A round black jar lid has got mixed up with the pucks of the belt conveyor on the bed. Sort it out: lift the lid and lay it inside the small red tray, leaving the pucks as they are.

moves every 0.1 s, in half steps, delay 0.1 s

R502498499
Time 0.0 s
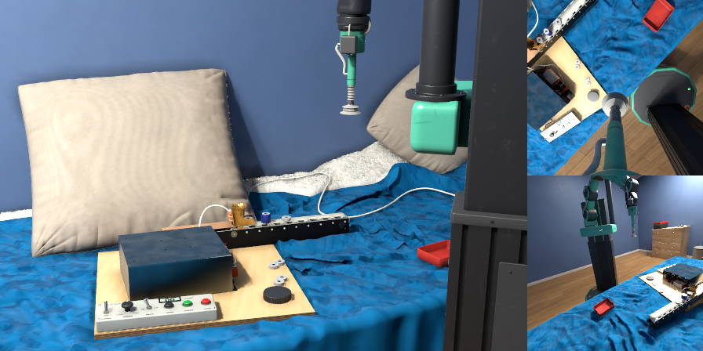C516 R545566615500600500595500469040e587454562

R497508495
R487520492
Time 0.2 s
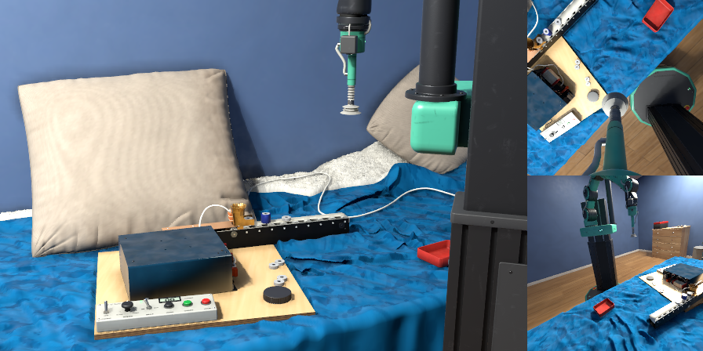C516 R545566615500600500595500469040e587454562

R473544485
R458566478
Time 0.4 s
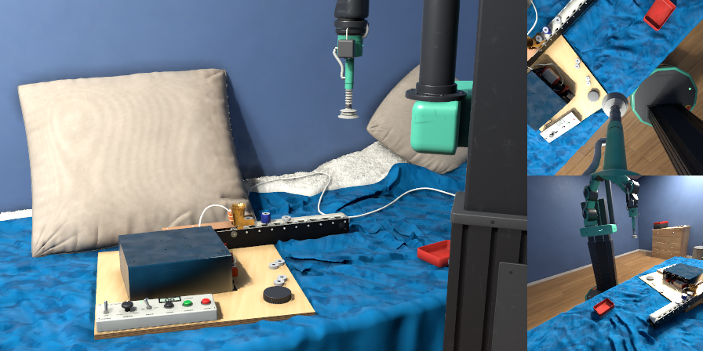C516 R543569614500600500595500469040e586455562

R448582470
R442586469
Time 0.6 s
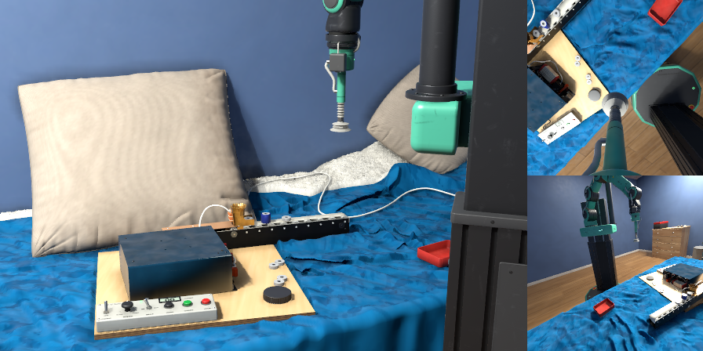C516 R538577611500600500595500469040e582459564

R444590468
R442590469
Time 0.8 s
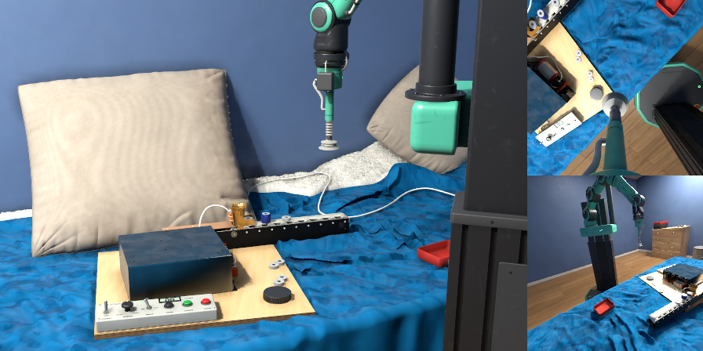C516 R532587608501600499595499469040e577464565

R442590469
R441590468
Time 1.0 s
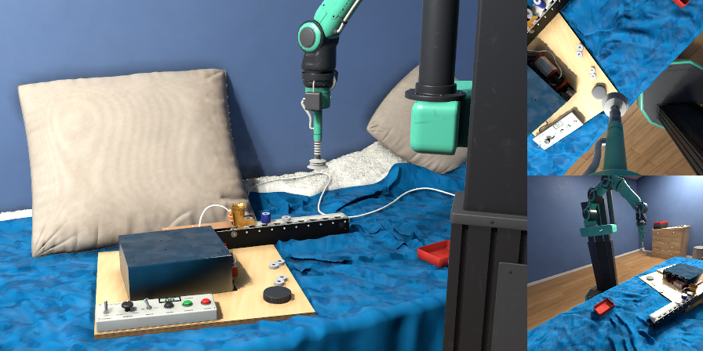C516 R526596605501600499595499469040e571471566

R441592468
R442592469
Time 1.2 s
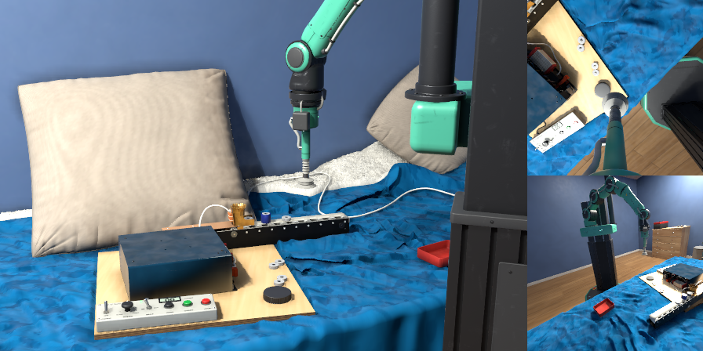C516 R520606602501600499595499468040e565478566

R446584471
R453574474
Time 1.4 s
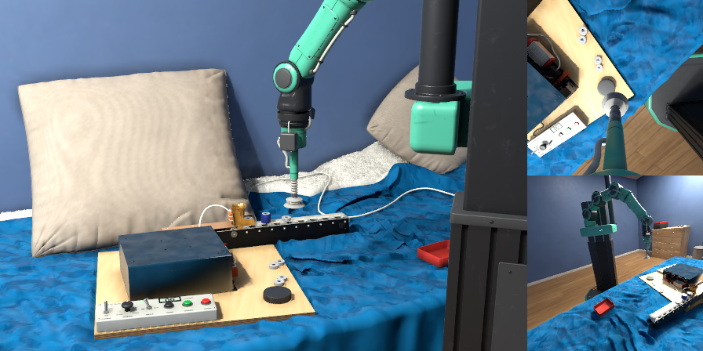C516 R514616598501600499595499469040e560487566

R462556480
R475538485
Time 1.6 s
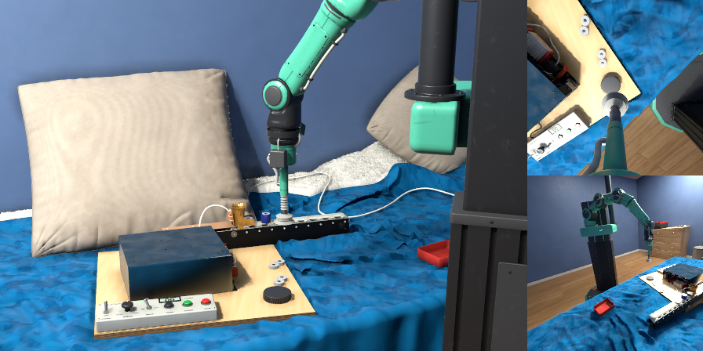C516 R509623596501600499595499468040e556495565

R487520492
hold
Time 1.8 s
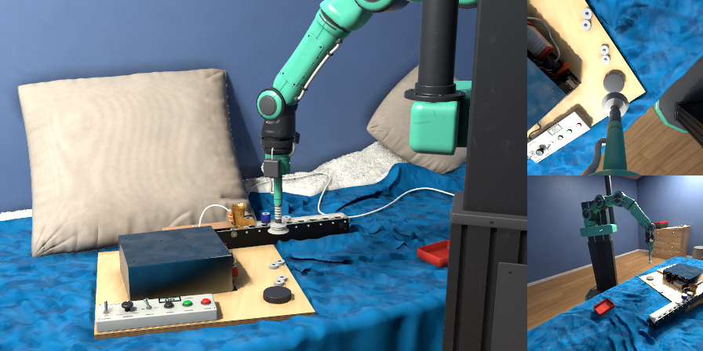C516 R507627594501600500595499469040e554500565

hold
hold
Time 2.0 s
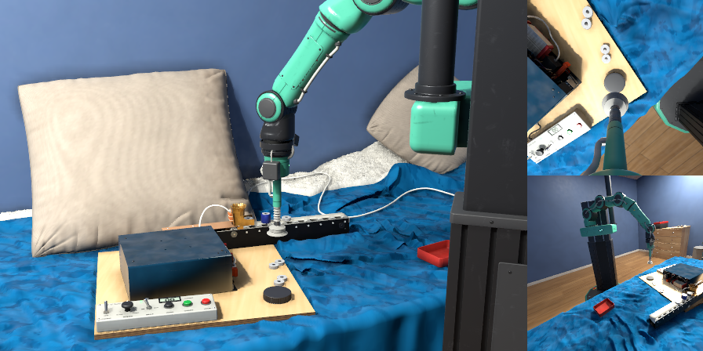C516 R506627594500600500595500469040e554501564

hold
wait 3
R503498501
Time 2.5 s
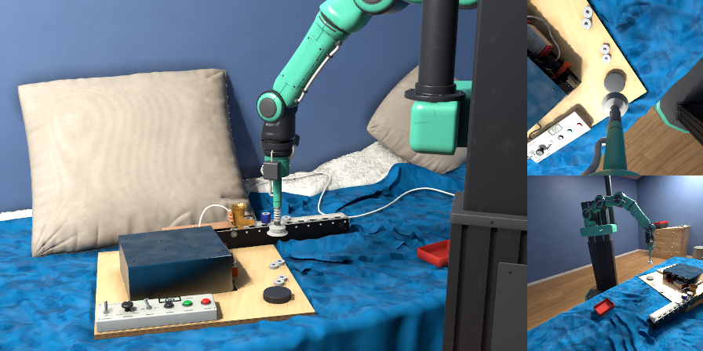C516 R506627595500600500595500468040e554501564

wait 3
R502502499
R502516499e499522498
R502534499e499540498
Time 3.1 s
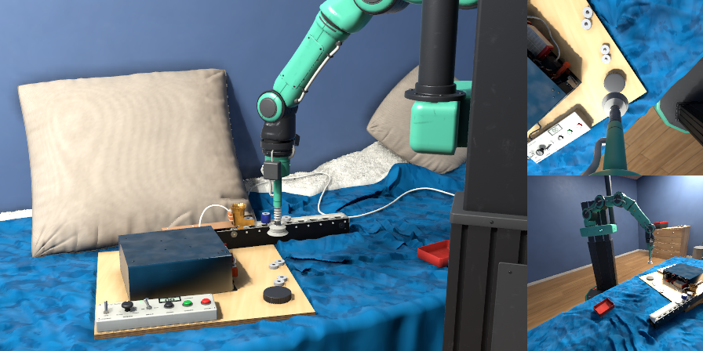C516 R507627595500600500595500468040e554501565

R503550498e498552501
R502544499e497548502
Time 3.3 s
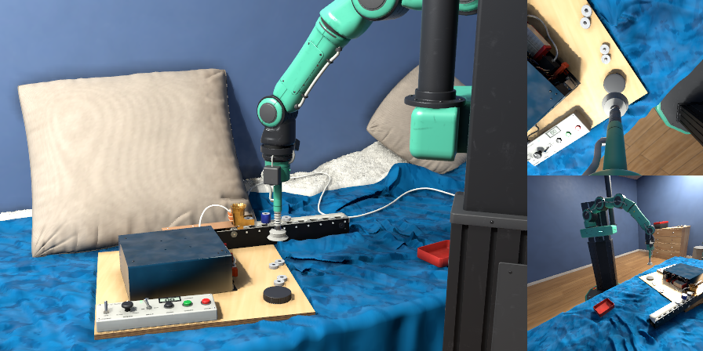C516 R507631594500600500595500468040e554505564

R502538499e498542501
R501532502e500538500
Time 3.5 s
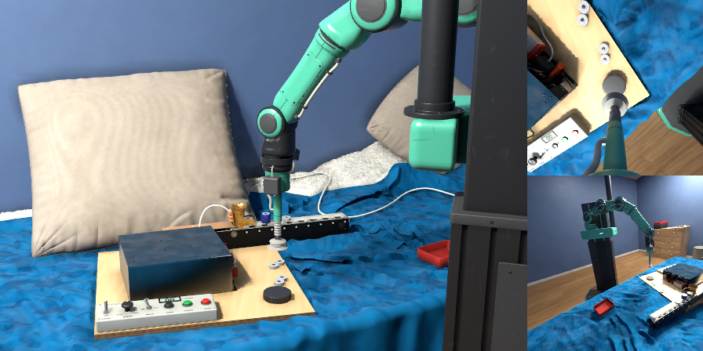C516 R507636594500600500595500468040e553509565

R503532501e500538500
R502526499e502532499
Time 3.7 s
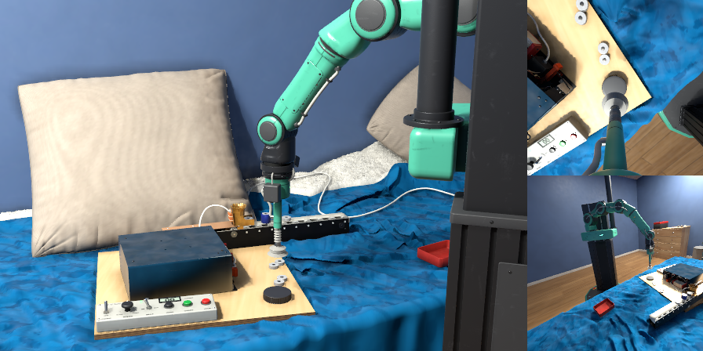C516 R507640594500600500595500468040e553513565

Re502518499
R502500499
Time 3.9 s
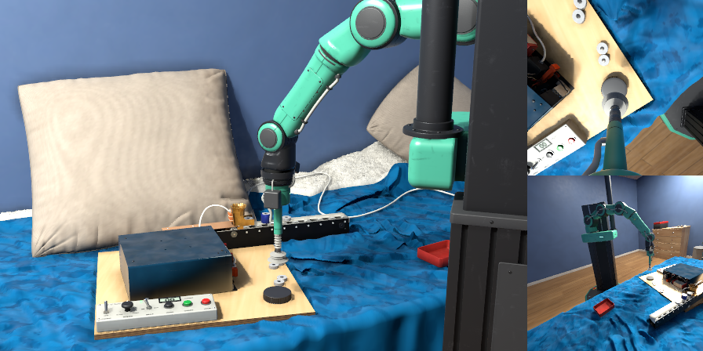C516 R507643594500600500595500469040e554516565

Re500504500
hold
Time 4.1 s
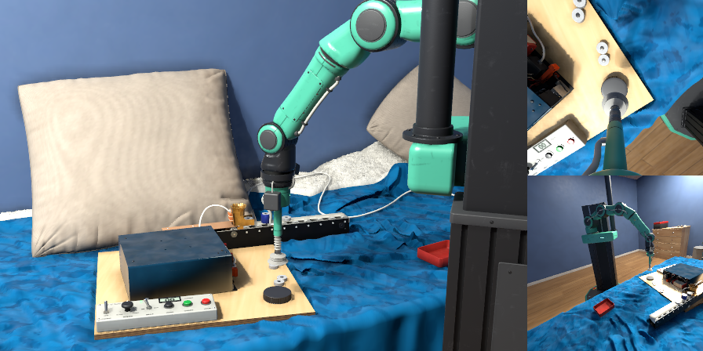C516 R507643594500600500595500468040e554517564

hold
R500514500
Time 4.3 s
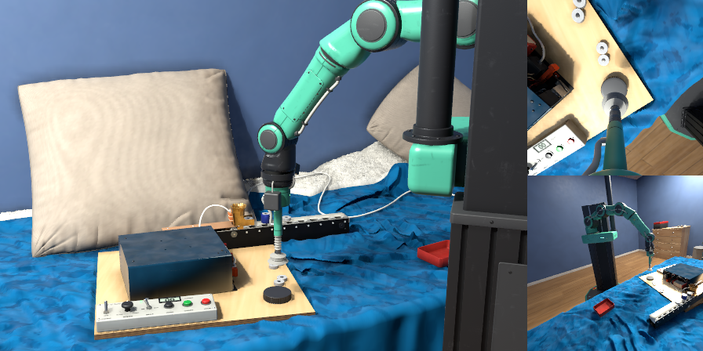C516 R507643594500600500595500469040e554517564

R501532502
R501554502
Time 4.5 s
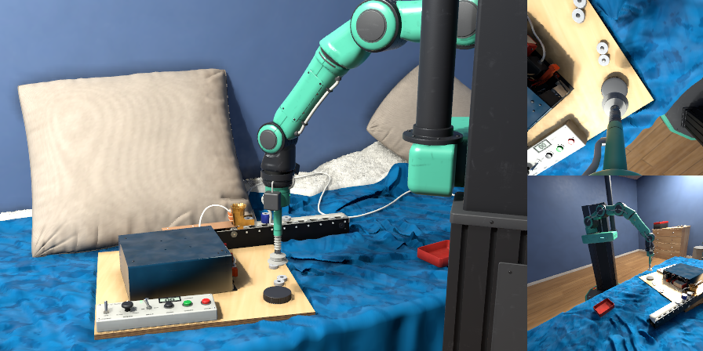C516 R506644595500600500595500468040e554518564

R499564503
R502564499
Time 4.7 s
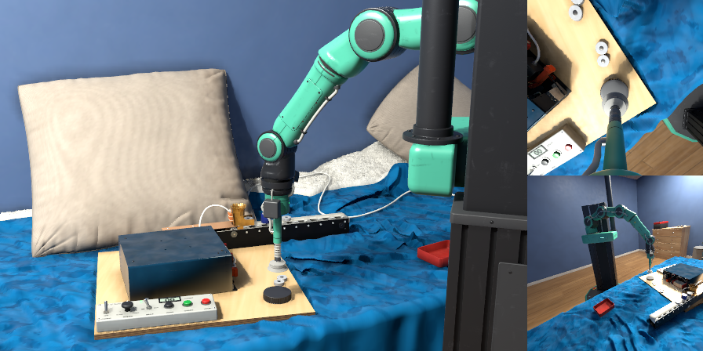C516 R506649595500600500595500468040e553523565

R500550500
R500534500
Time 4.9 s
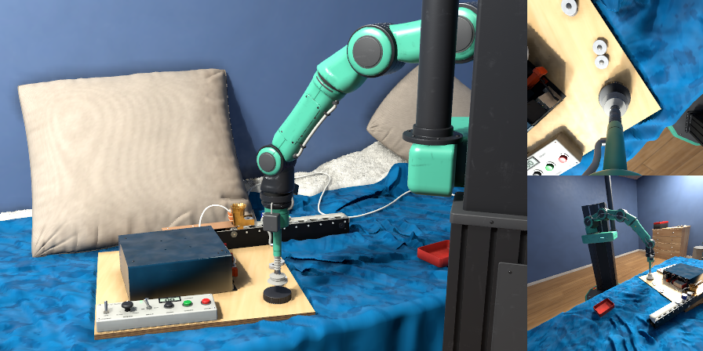C516 R507656595501600499595499468040e553529565

R502524499
hold
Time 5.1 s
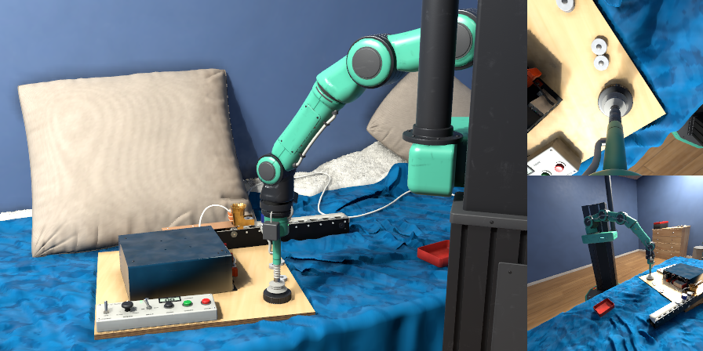C516 R506660595500600499595499468040e553534565

hold
hold
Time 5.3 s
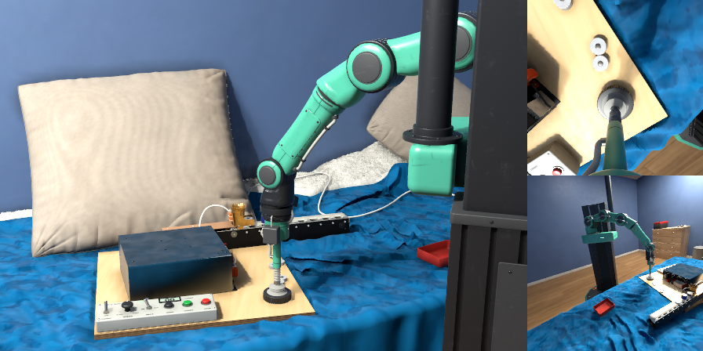C516 R506662595500600500595500468040e553535565

R502500499500500500460
hold
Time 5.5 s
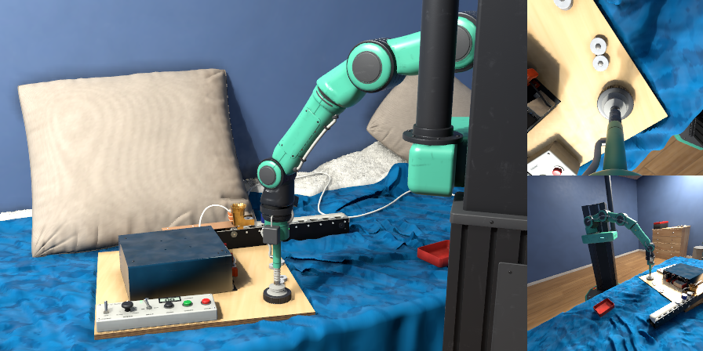C516 R506662595500600500595500468040e553535565

R502502499
hold
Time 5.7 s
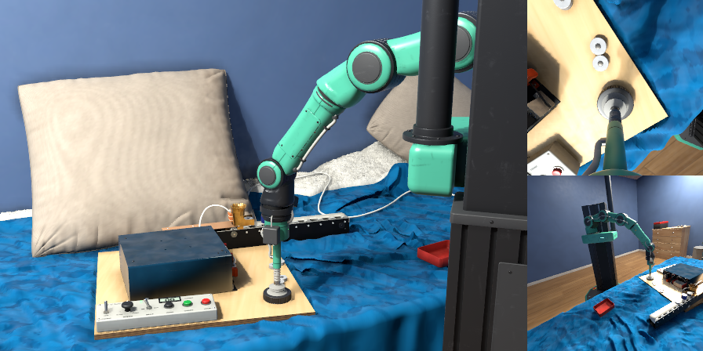C516 R506662595500600500595500468040e553535565

hold
hold
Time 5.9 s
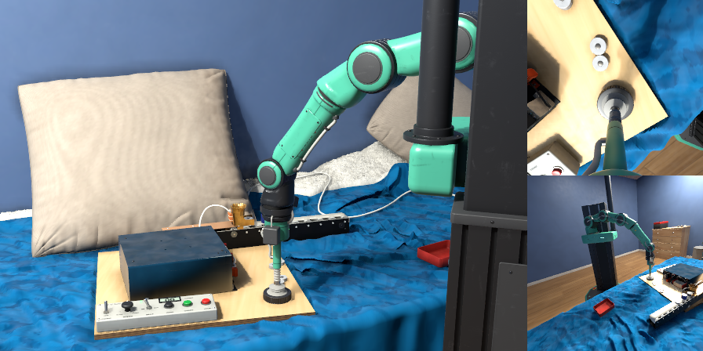C516 R506662595500600500595500468000e553535565

R499500503
hold
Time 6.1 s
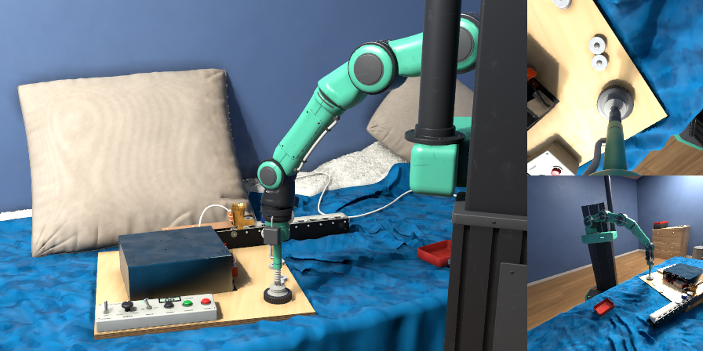C516 R507662594500600500595500469000e553536565

hold
hold
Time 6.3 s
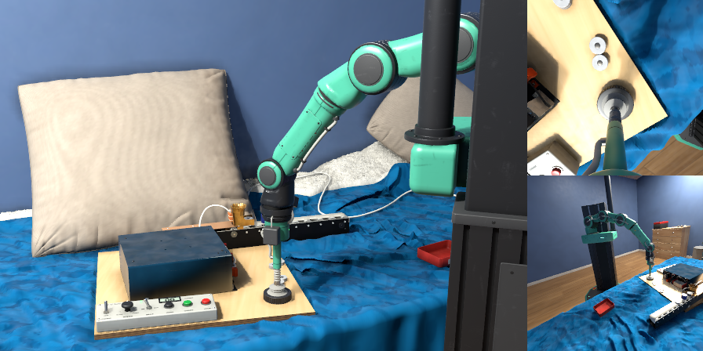C516 R506662595500600500595500469000e553536565

hold
hold
R501502502
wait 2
R501486502
R502464503
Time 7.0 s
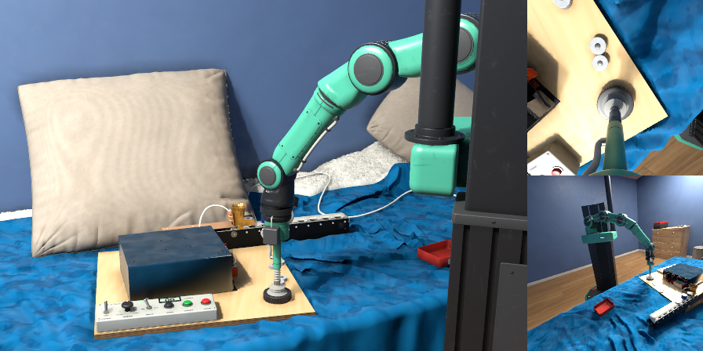C516 R506662595500600500595500469000e553536565

R507434507
R522418511500500500500
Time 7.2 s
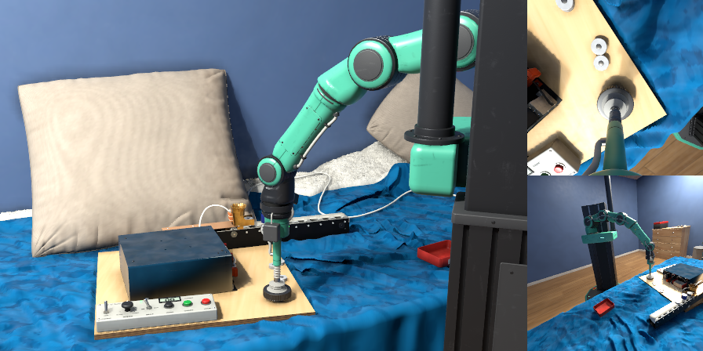C516 R506659595500600500595500468000e553533565

R544422525
R571440536
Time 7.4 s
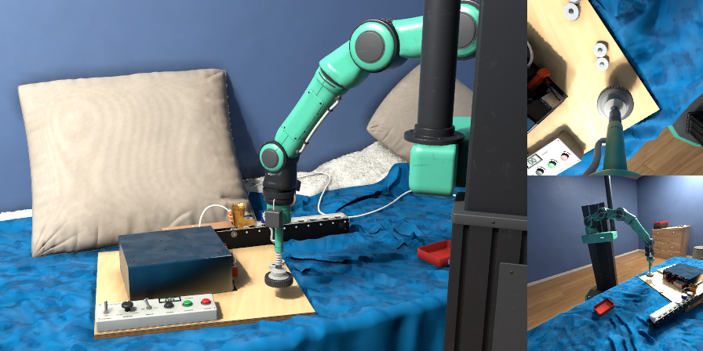C516 R508651596499600501595501468000e554523566

R588468546
R594486552
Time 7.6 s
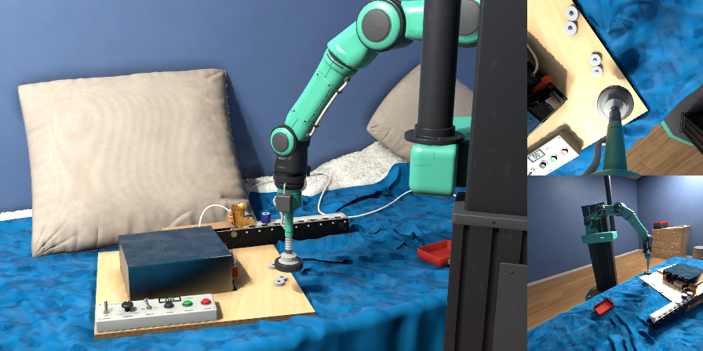C516 R515644600499600500595501469000e557515568

R599500553
R598500554
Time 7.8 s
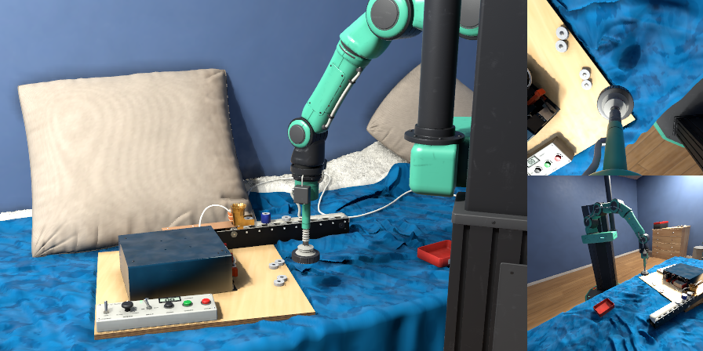C516 R524643605499600500595501468000e562512572

R598500554
R598500554
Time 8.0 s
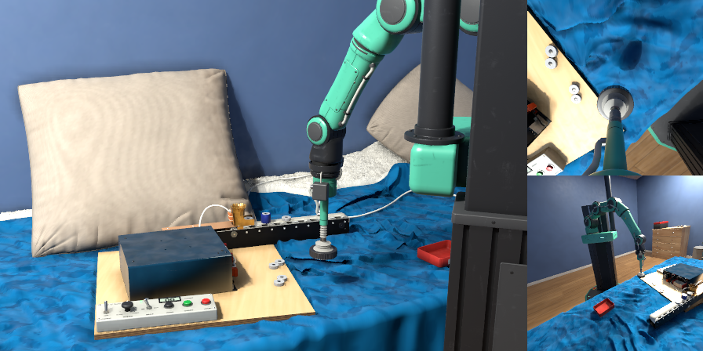C516 R532643609499600500595501468000e568510576

R597500552
R599502553
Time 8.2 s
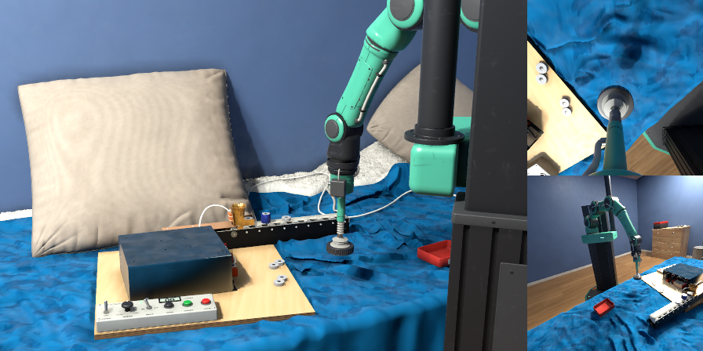C516 R544642616499600500595501468000e573509580

R596500555
R596500555
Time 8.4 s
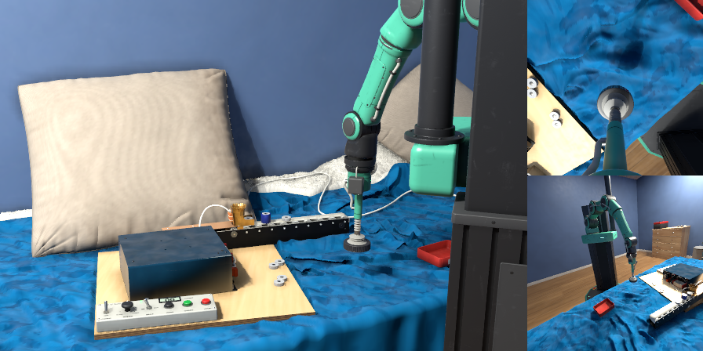C516 R554643621499600500595501468000e579508584

R598500554
R598500554
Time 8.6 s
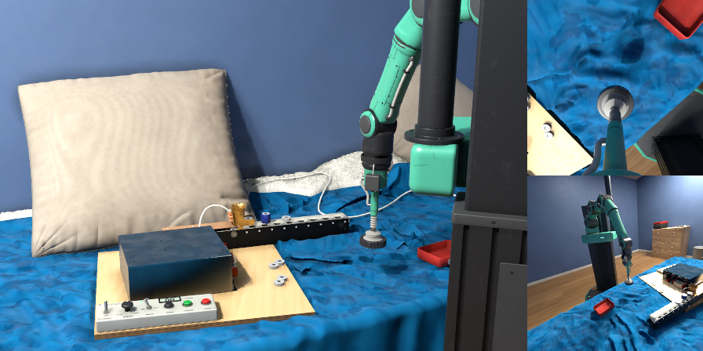C516 R564643627499600500595501468000e585508587

R598500554
R597500552
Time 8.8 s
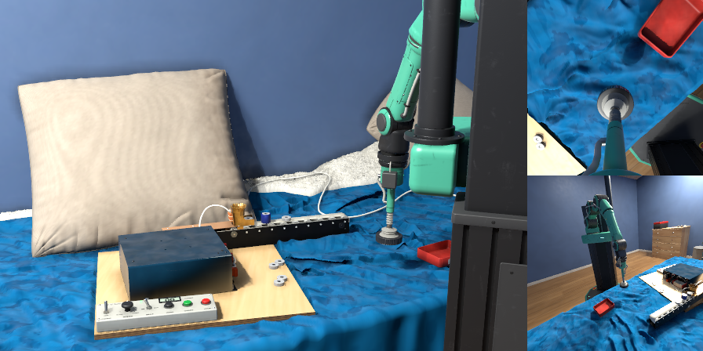C516 R574643633499600500595501468000e592509590

R598502554
R597502552
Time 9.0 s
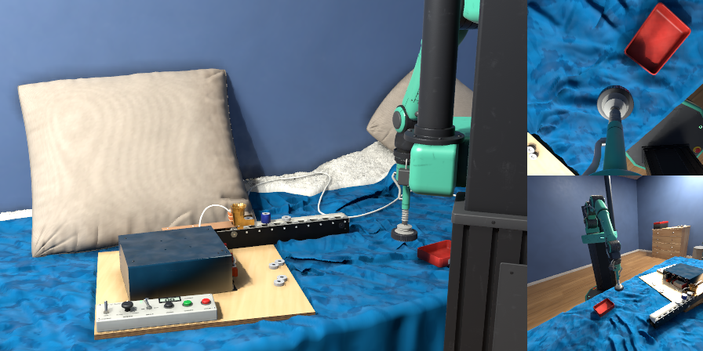C516 R584643638499600500595501468000e598510593

R597510552
R591518551
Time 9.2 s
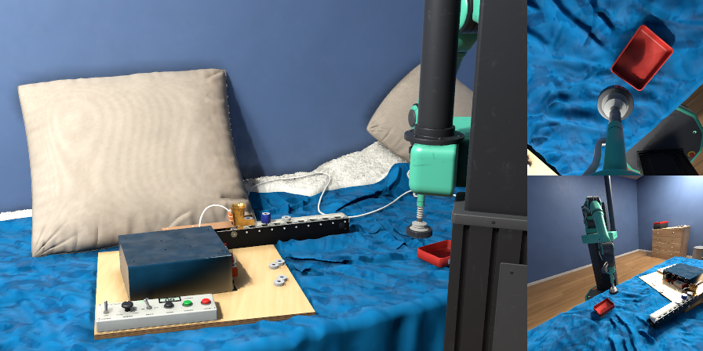C516 R594643644499600500595501469000e604512595

R573538539
R551552528
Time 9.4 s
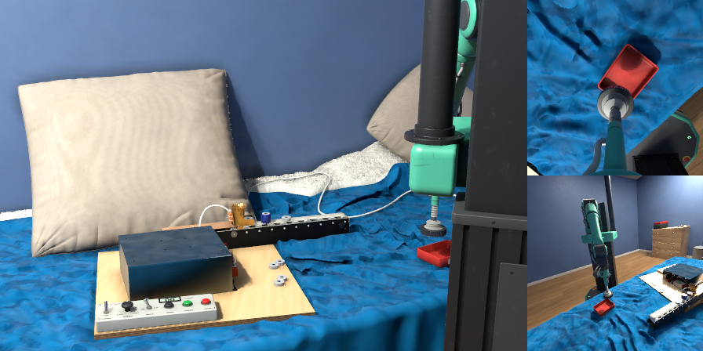C516 R604645649499600500595501469000e610516597

R527552515
R511538509
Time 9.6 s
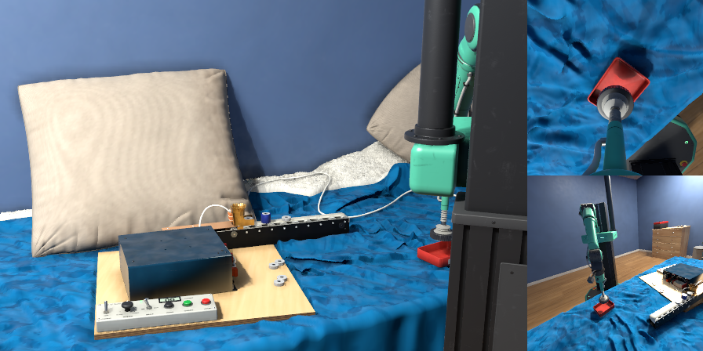C516 R610650652499600499595500468000e613523599

R502520503
R503506501500500500500
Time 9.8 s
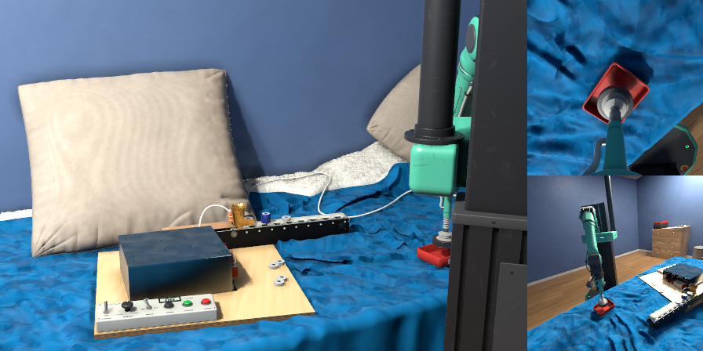C516 R611654653500600500595500469000e614527599

R501500502
hold
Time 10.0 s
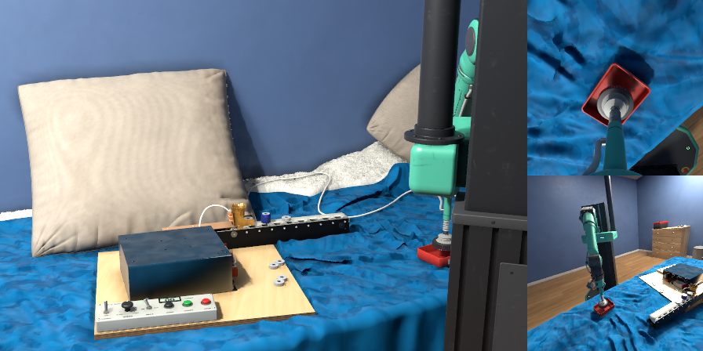C516 R611655653500600500595500469000e614527599

hold
R501504502
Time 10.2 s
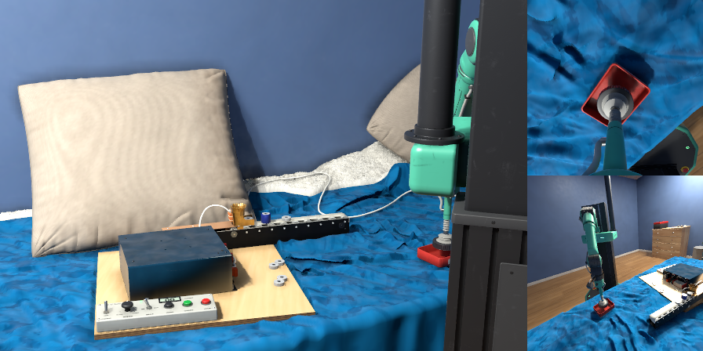C516 R611655653500600500595500469000e614528599

R501510502
R501514502
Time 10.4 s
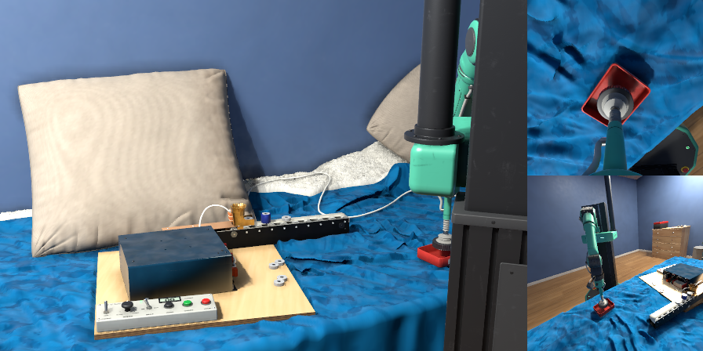C516 R611655653500600500595500469000e614528599

R501512502
R501512502
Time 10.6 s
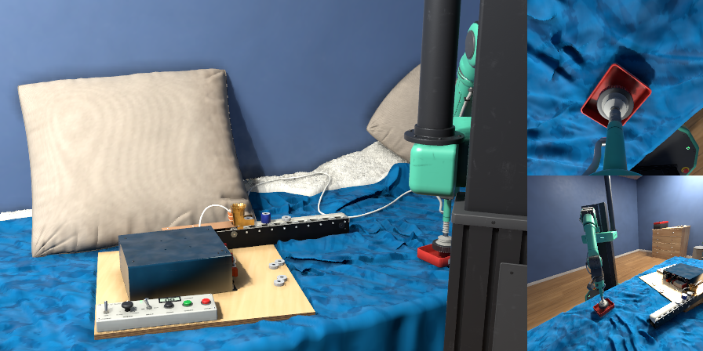C516 R611656653500600500595500469000e614529600

R500512500
R500512500
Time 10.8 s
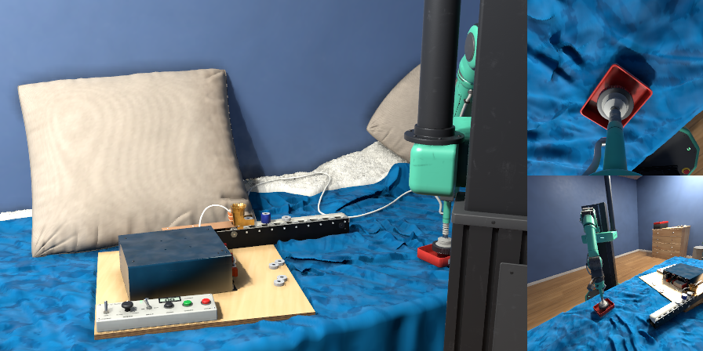C516 R611657653500600500595500469000e614531600

R501512502
R503514501
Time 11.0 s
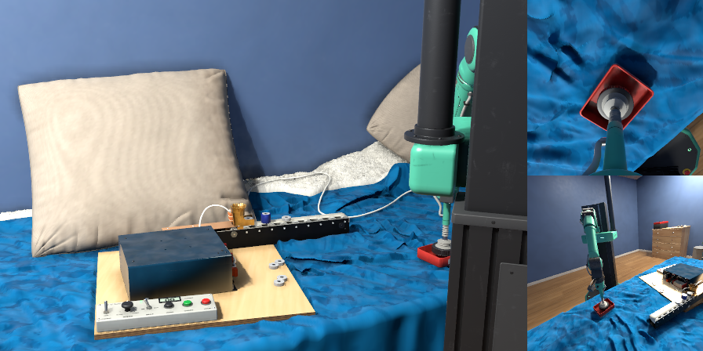C516 R611659653500600500595500469000e614532600

R503514501
R501510502
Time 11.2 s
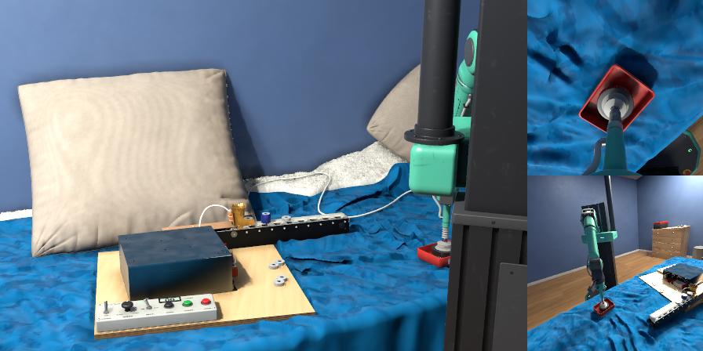C516 R611660653500600500595500469000e614533600

R501510502
R500510500
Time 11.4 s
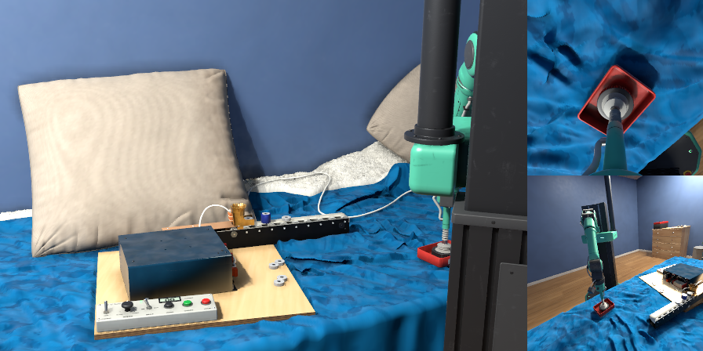C516 R611661653500600500595500469000e614534600

R502508499
R502500499
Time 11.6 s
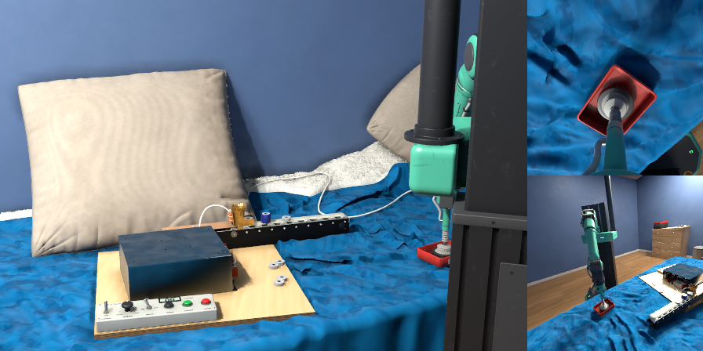C516 R611662653500600500595500469000e614535600

hold
R501500502
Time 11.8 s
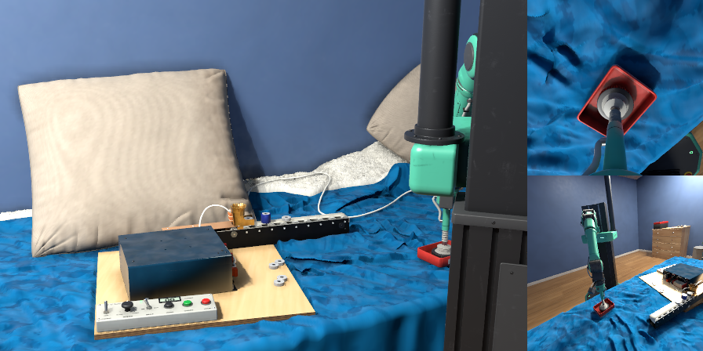C516 R611662653500600500595500469000e614535600

hold
hold
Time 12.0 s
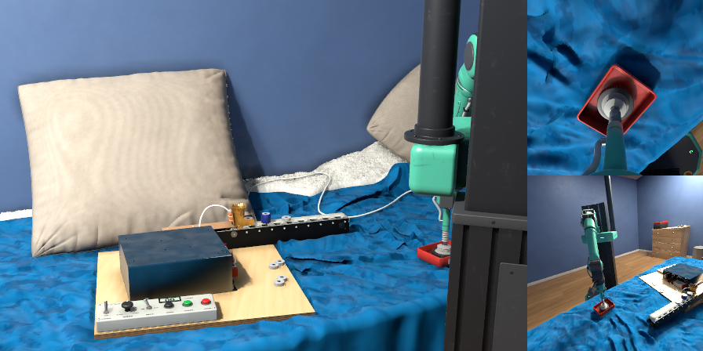C516 R611662653500600500595500469000e614535600

hold
R503500501500500500530
hold
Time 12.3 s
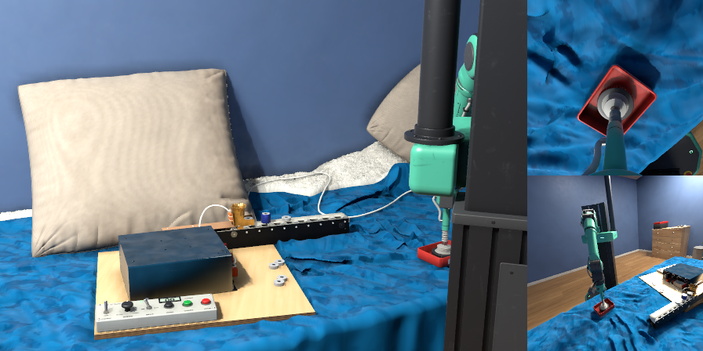C516 R611662653500600500595500469000e614535600

hold
hold
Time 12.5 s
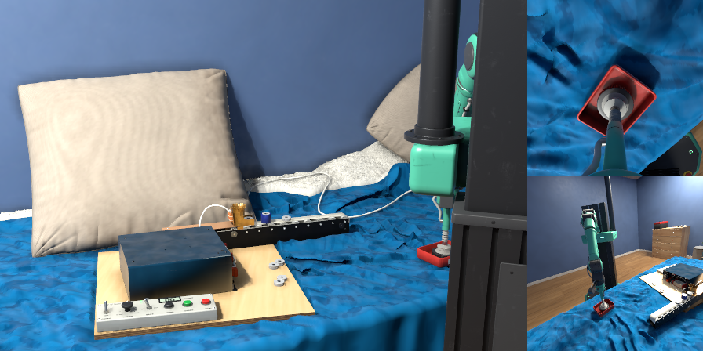C516 R611662653500600500595500469000e614535600

hold
hold
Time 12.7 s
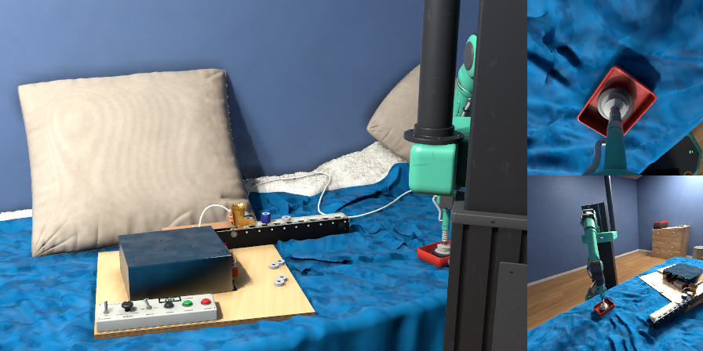C516 R611662654500600500595500469040e614535600

R501496497
R501486497
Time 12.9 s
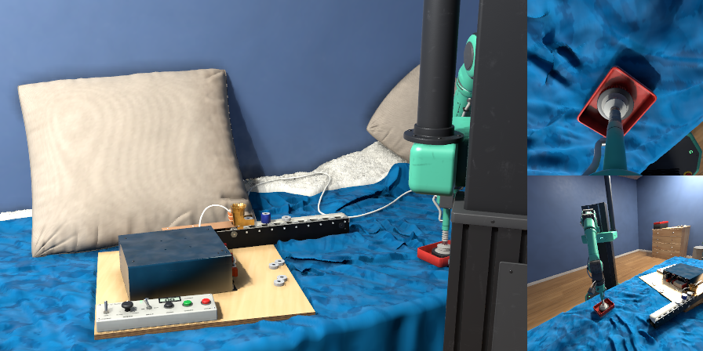C516 R611662654500600500595500469040e614534600

R501468497
R501444497
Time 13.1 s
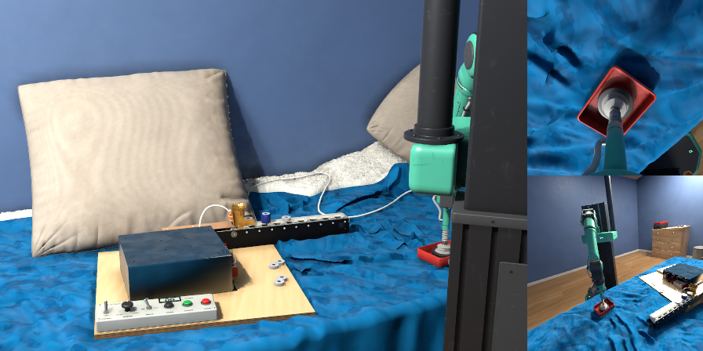C516 R611661654500600500595500469040e614534600

R502424499
R502410499
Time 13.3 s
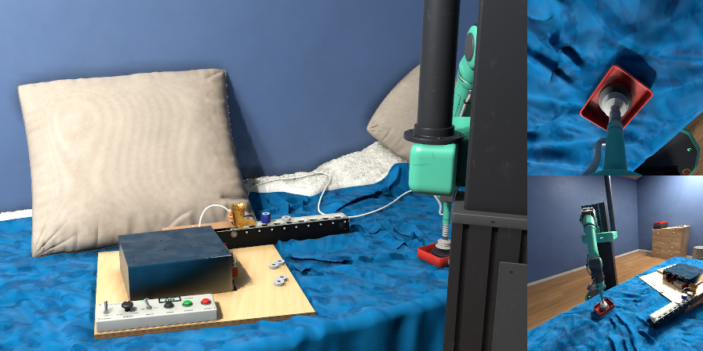C516 R611656653500600500595500469040e614528599

R501410497
R501420497
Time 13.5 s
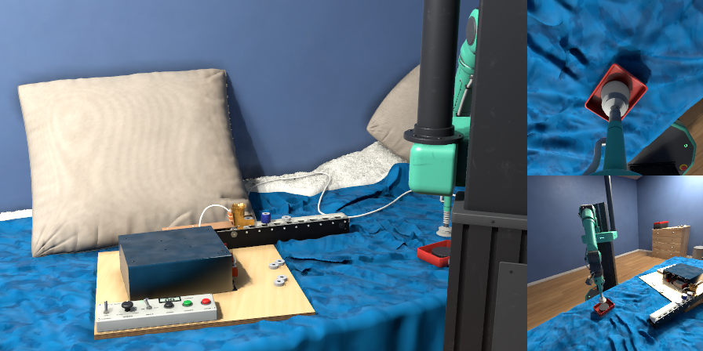C516 R611647654500600500595500469040e614520599

R502436499
R502456499
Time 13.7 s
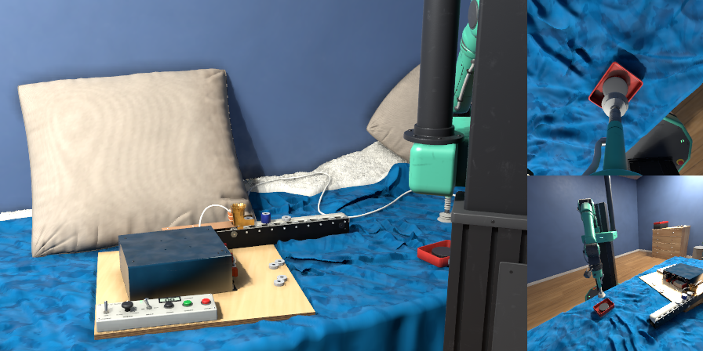C516 R611639653500600501595500469040e614513597

R500472500
R501486497
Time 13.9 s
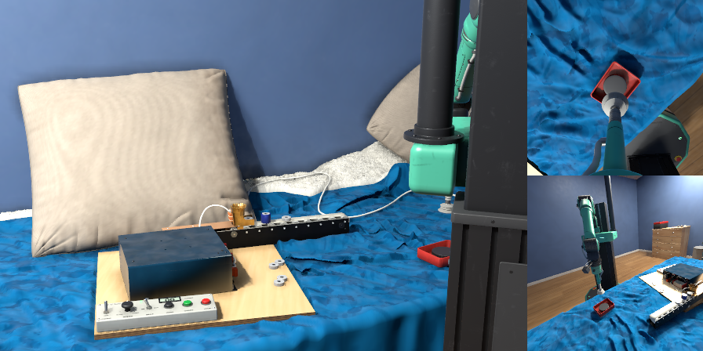C516 R611634654500600500595500469040e614509596

hold
hold
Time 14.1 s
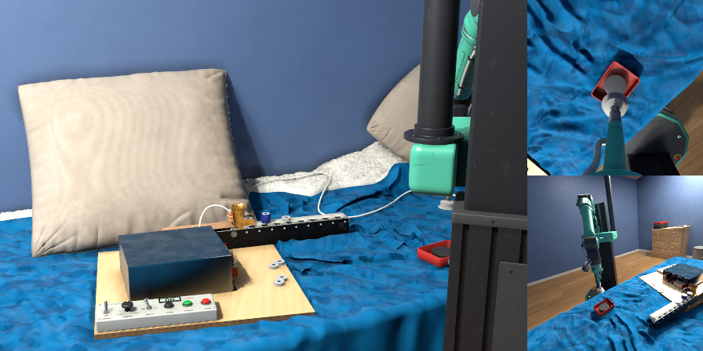C516 R611632654500600500595500469040e614508596

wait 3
R501498497
R499498496
hold
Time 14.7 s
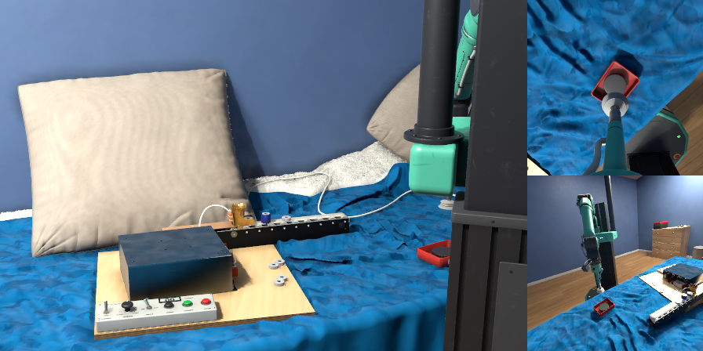C516 R611632654500600500595500469040e614508596

hold
hold
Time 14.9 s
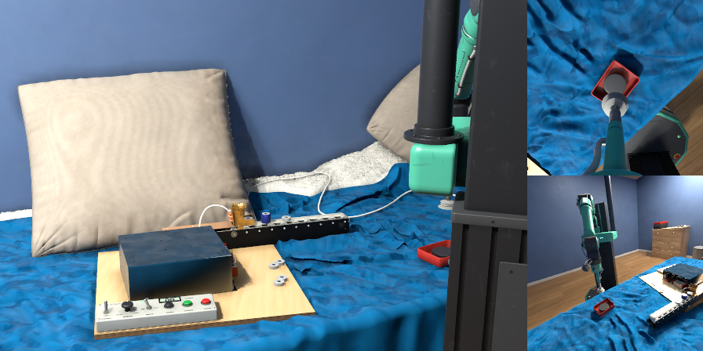C516 R611632653500600500595500469040e614508596

hold
hold
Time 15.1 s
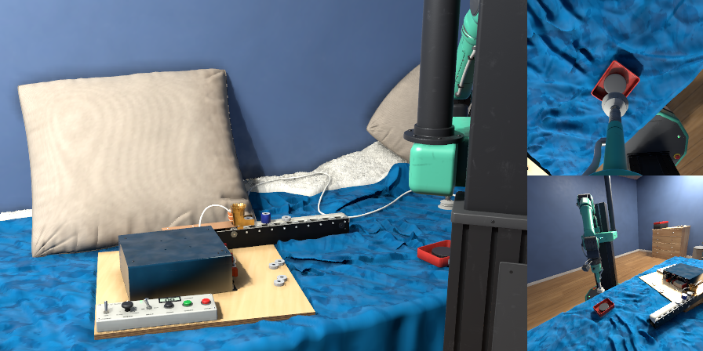C516 R611632653500600500595500469040e614508596

hold
hold
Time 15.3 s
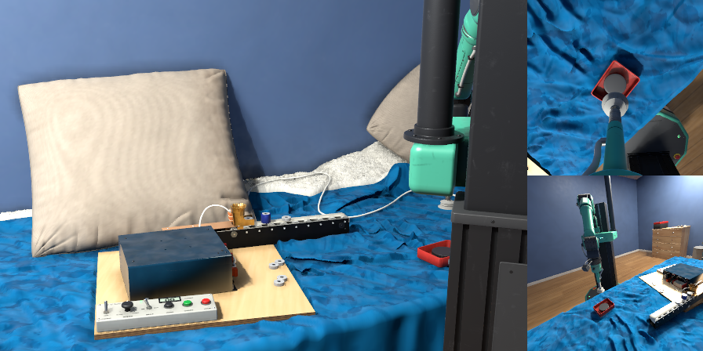C516 R611632653500600500595500469040e614508596

hold
hold
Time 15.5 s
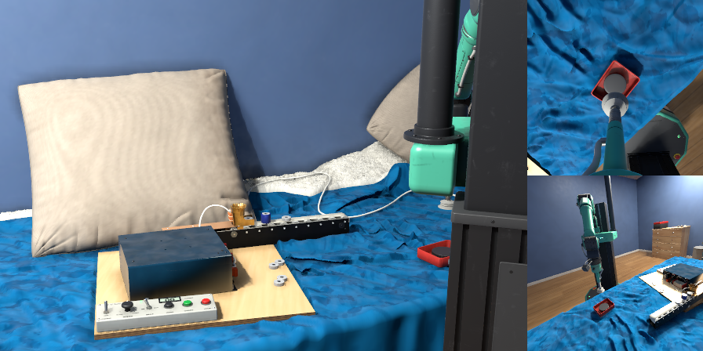C516 R611632653500600500595500469040e614508596

done
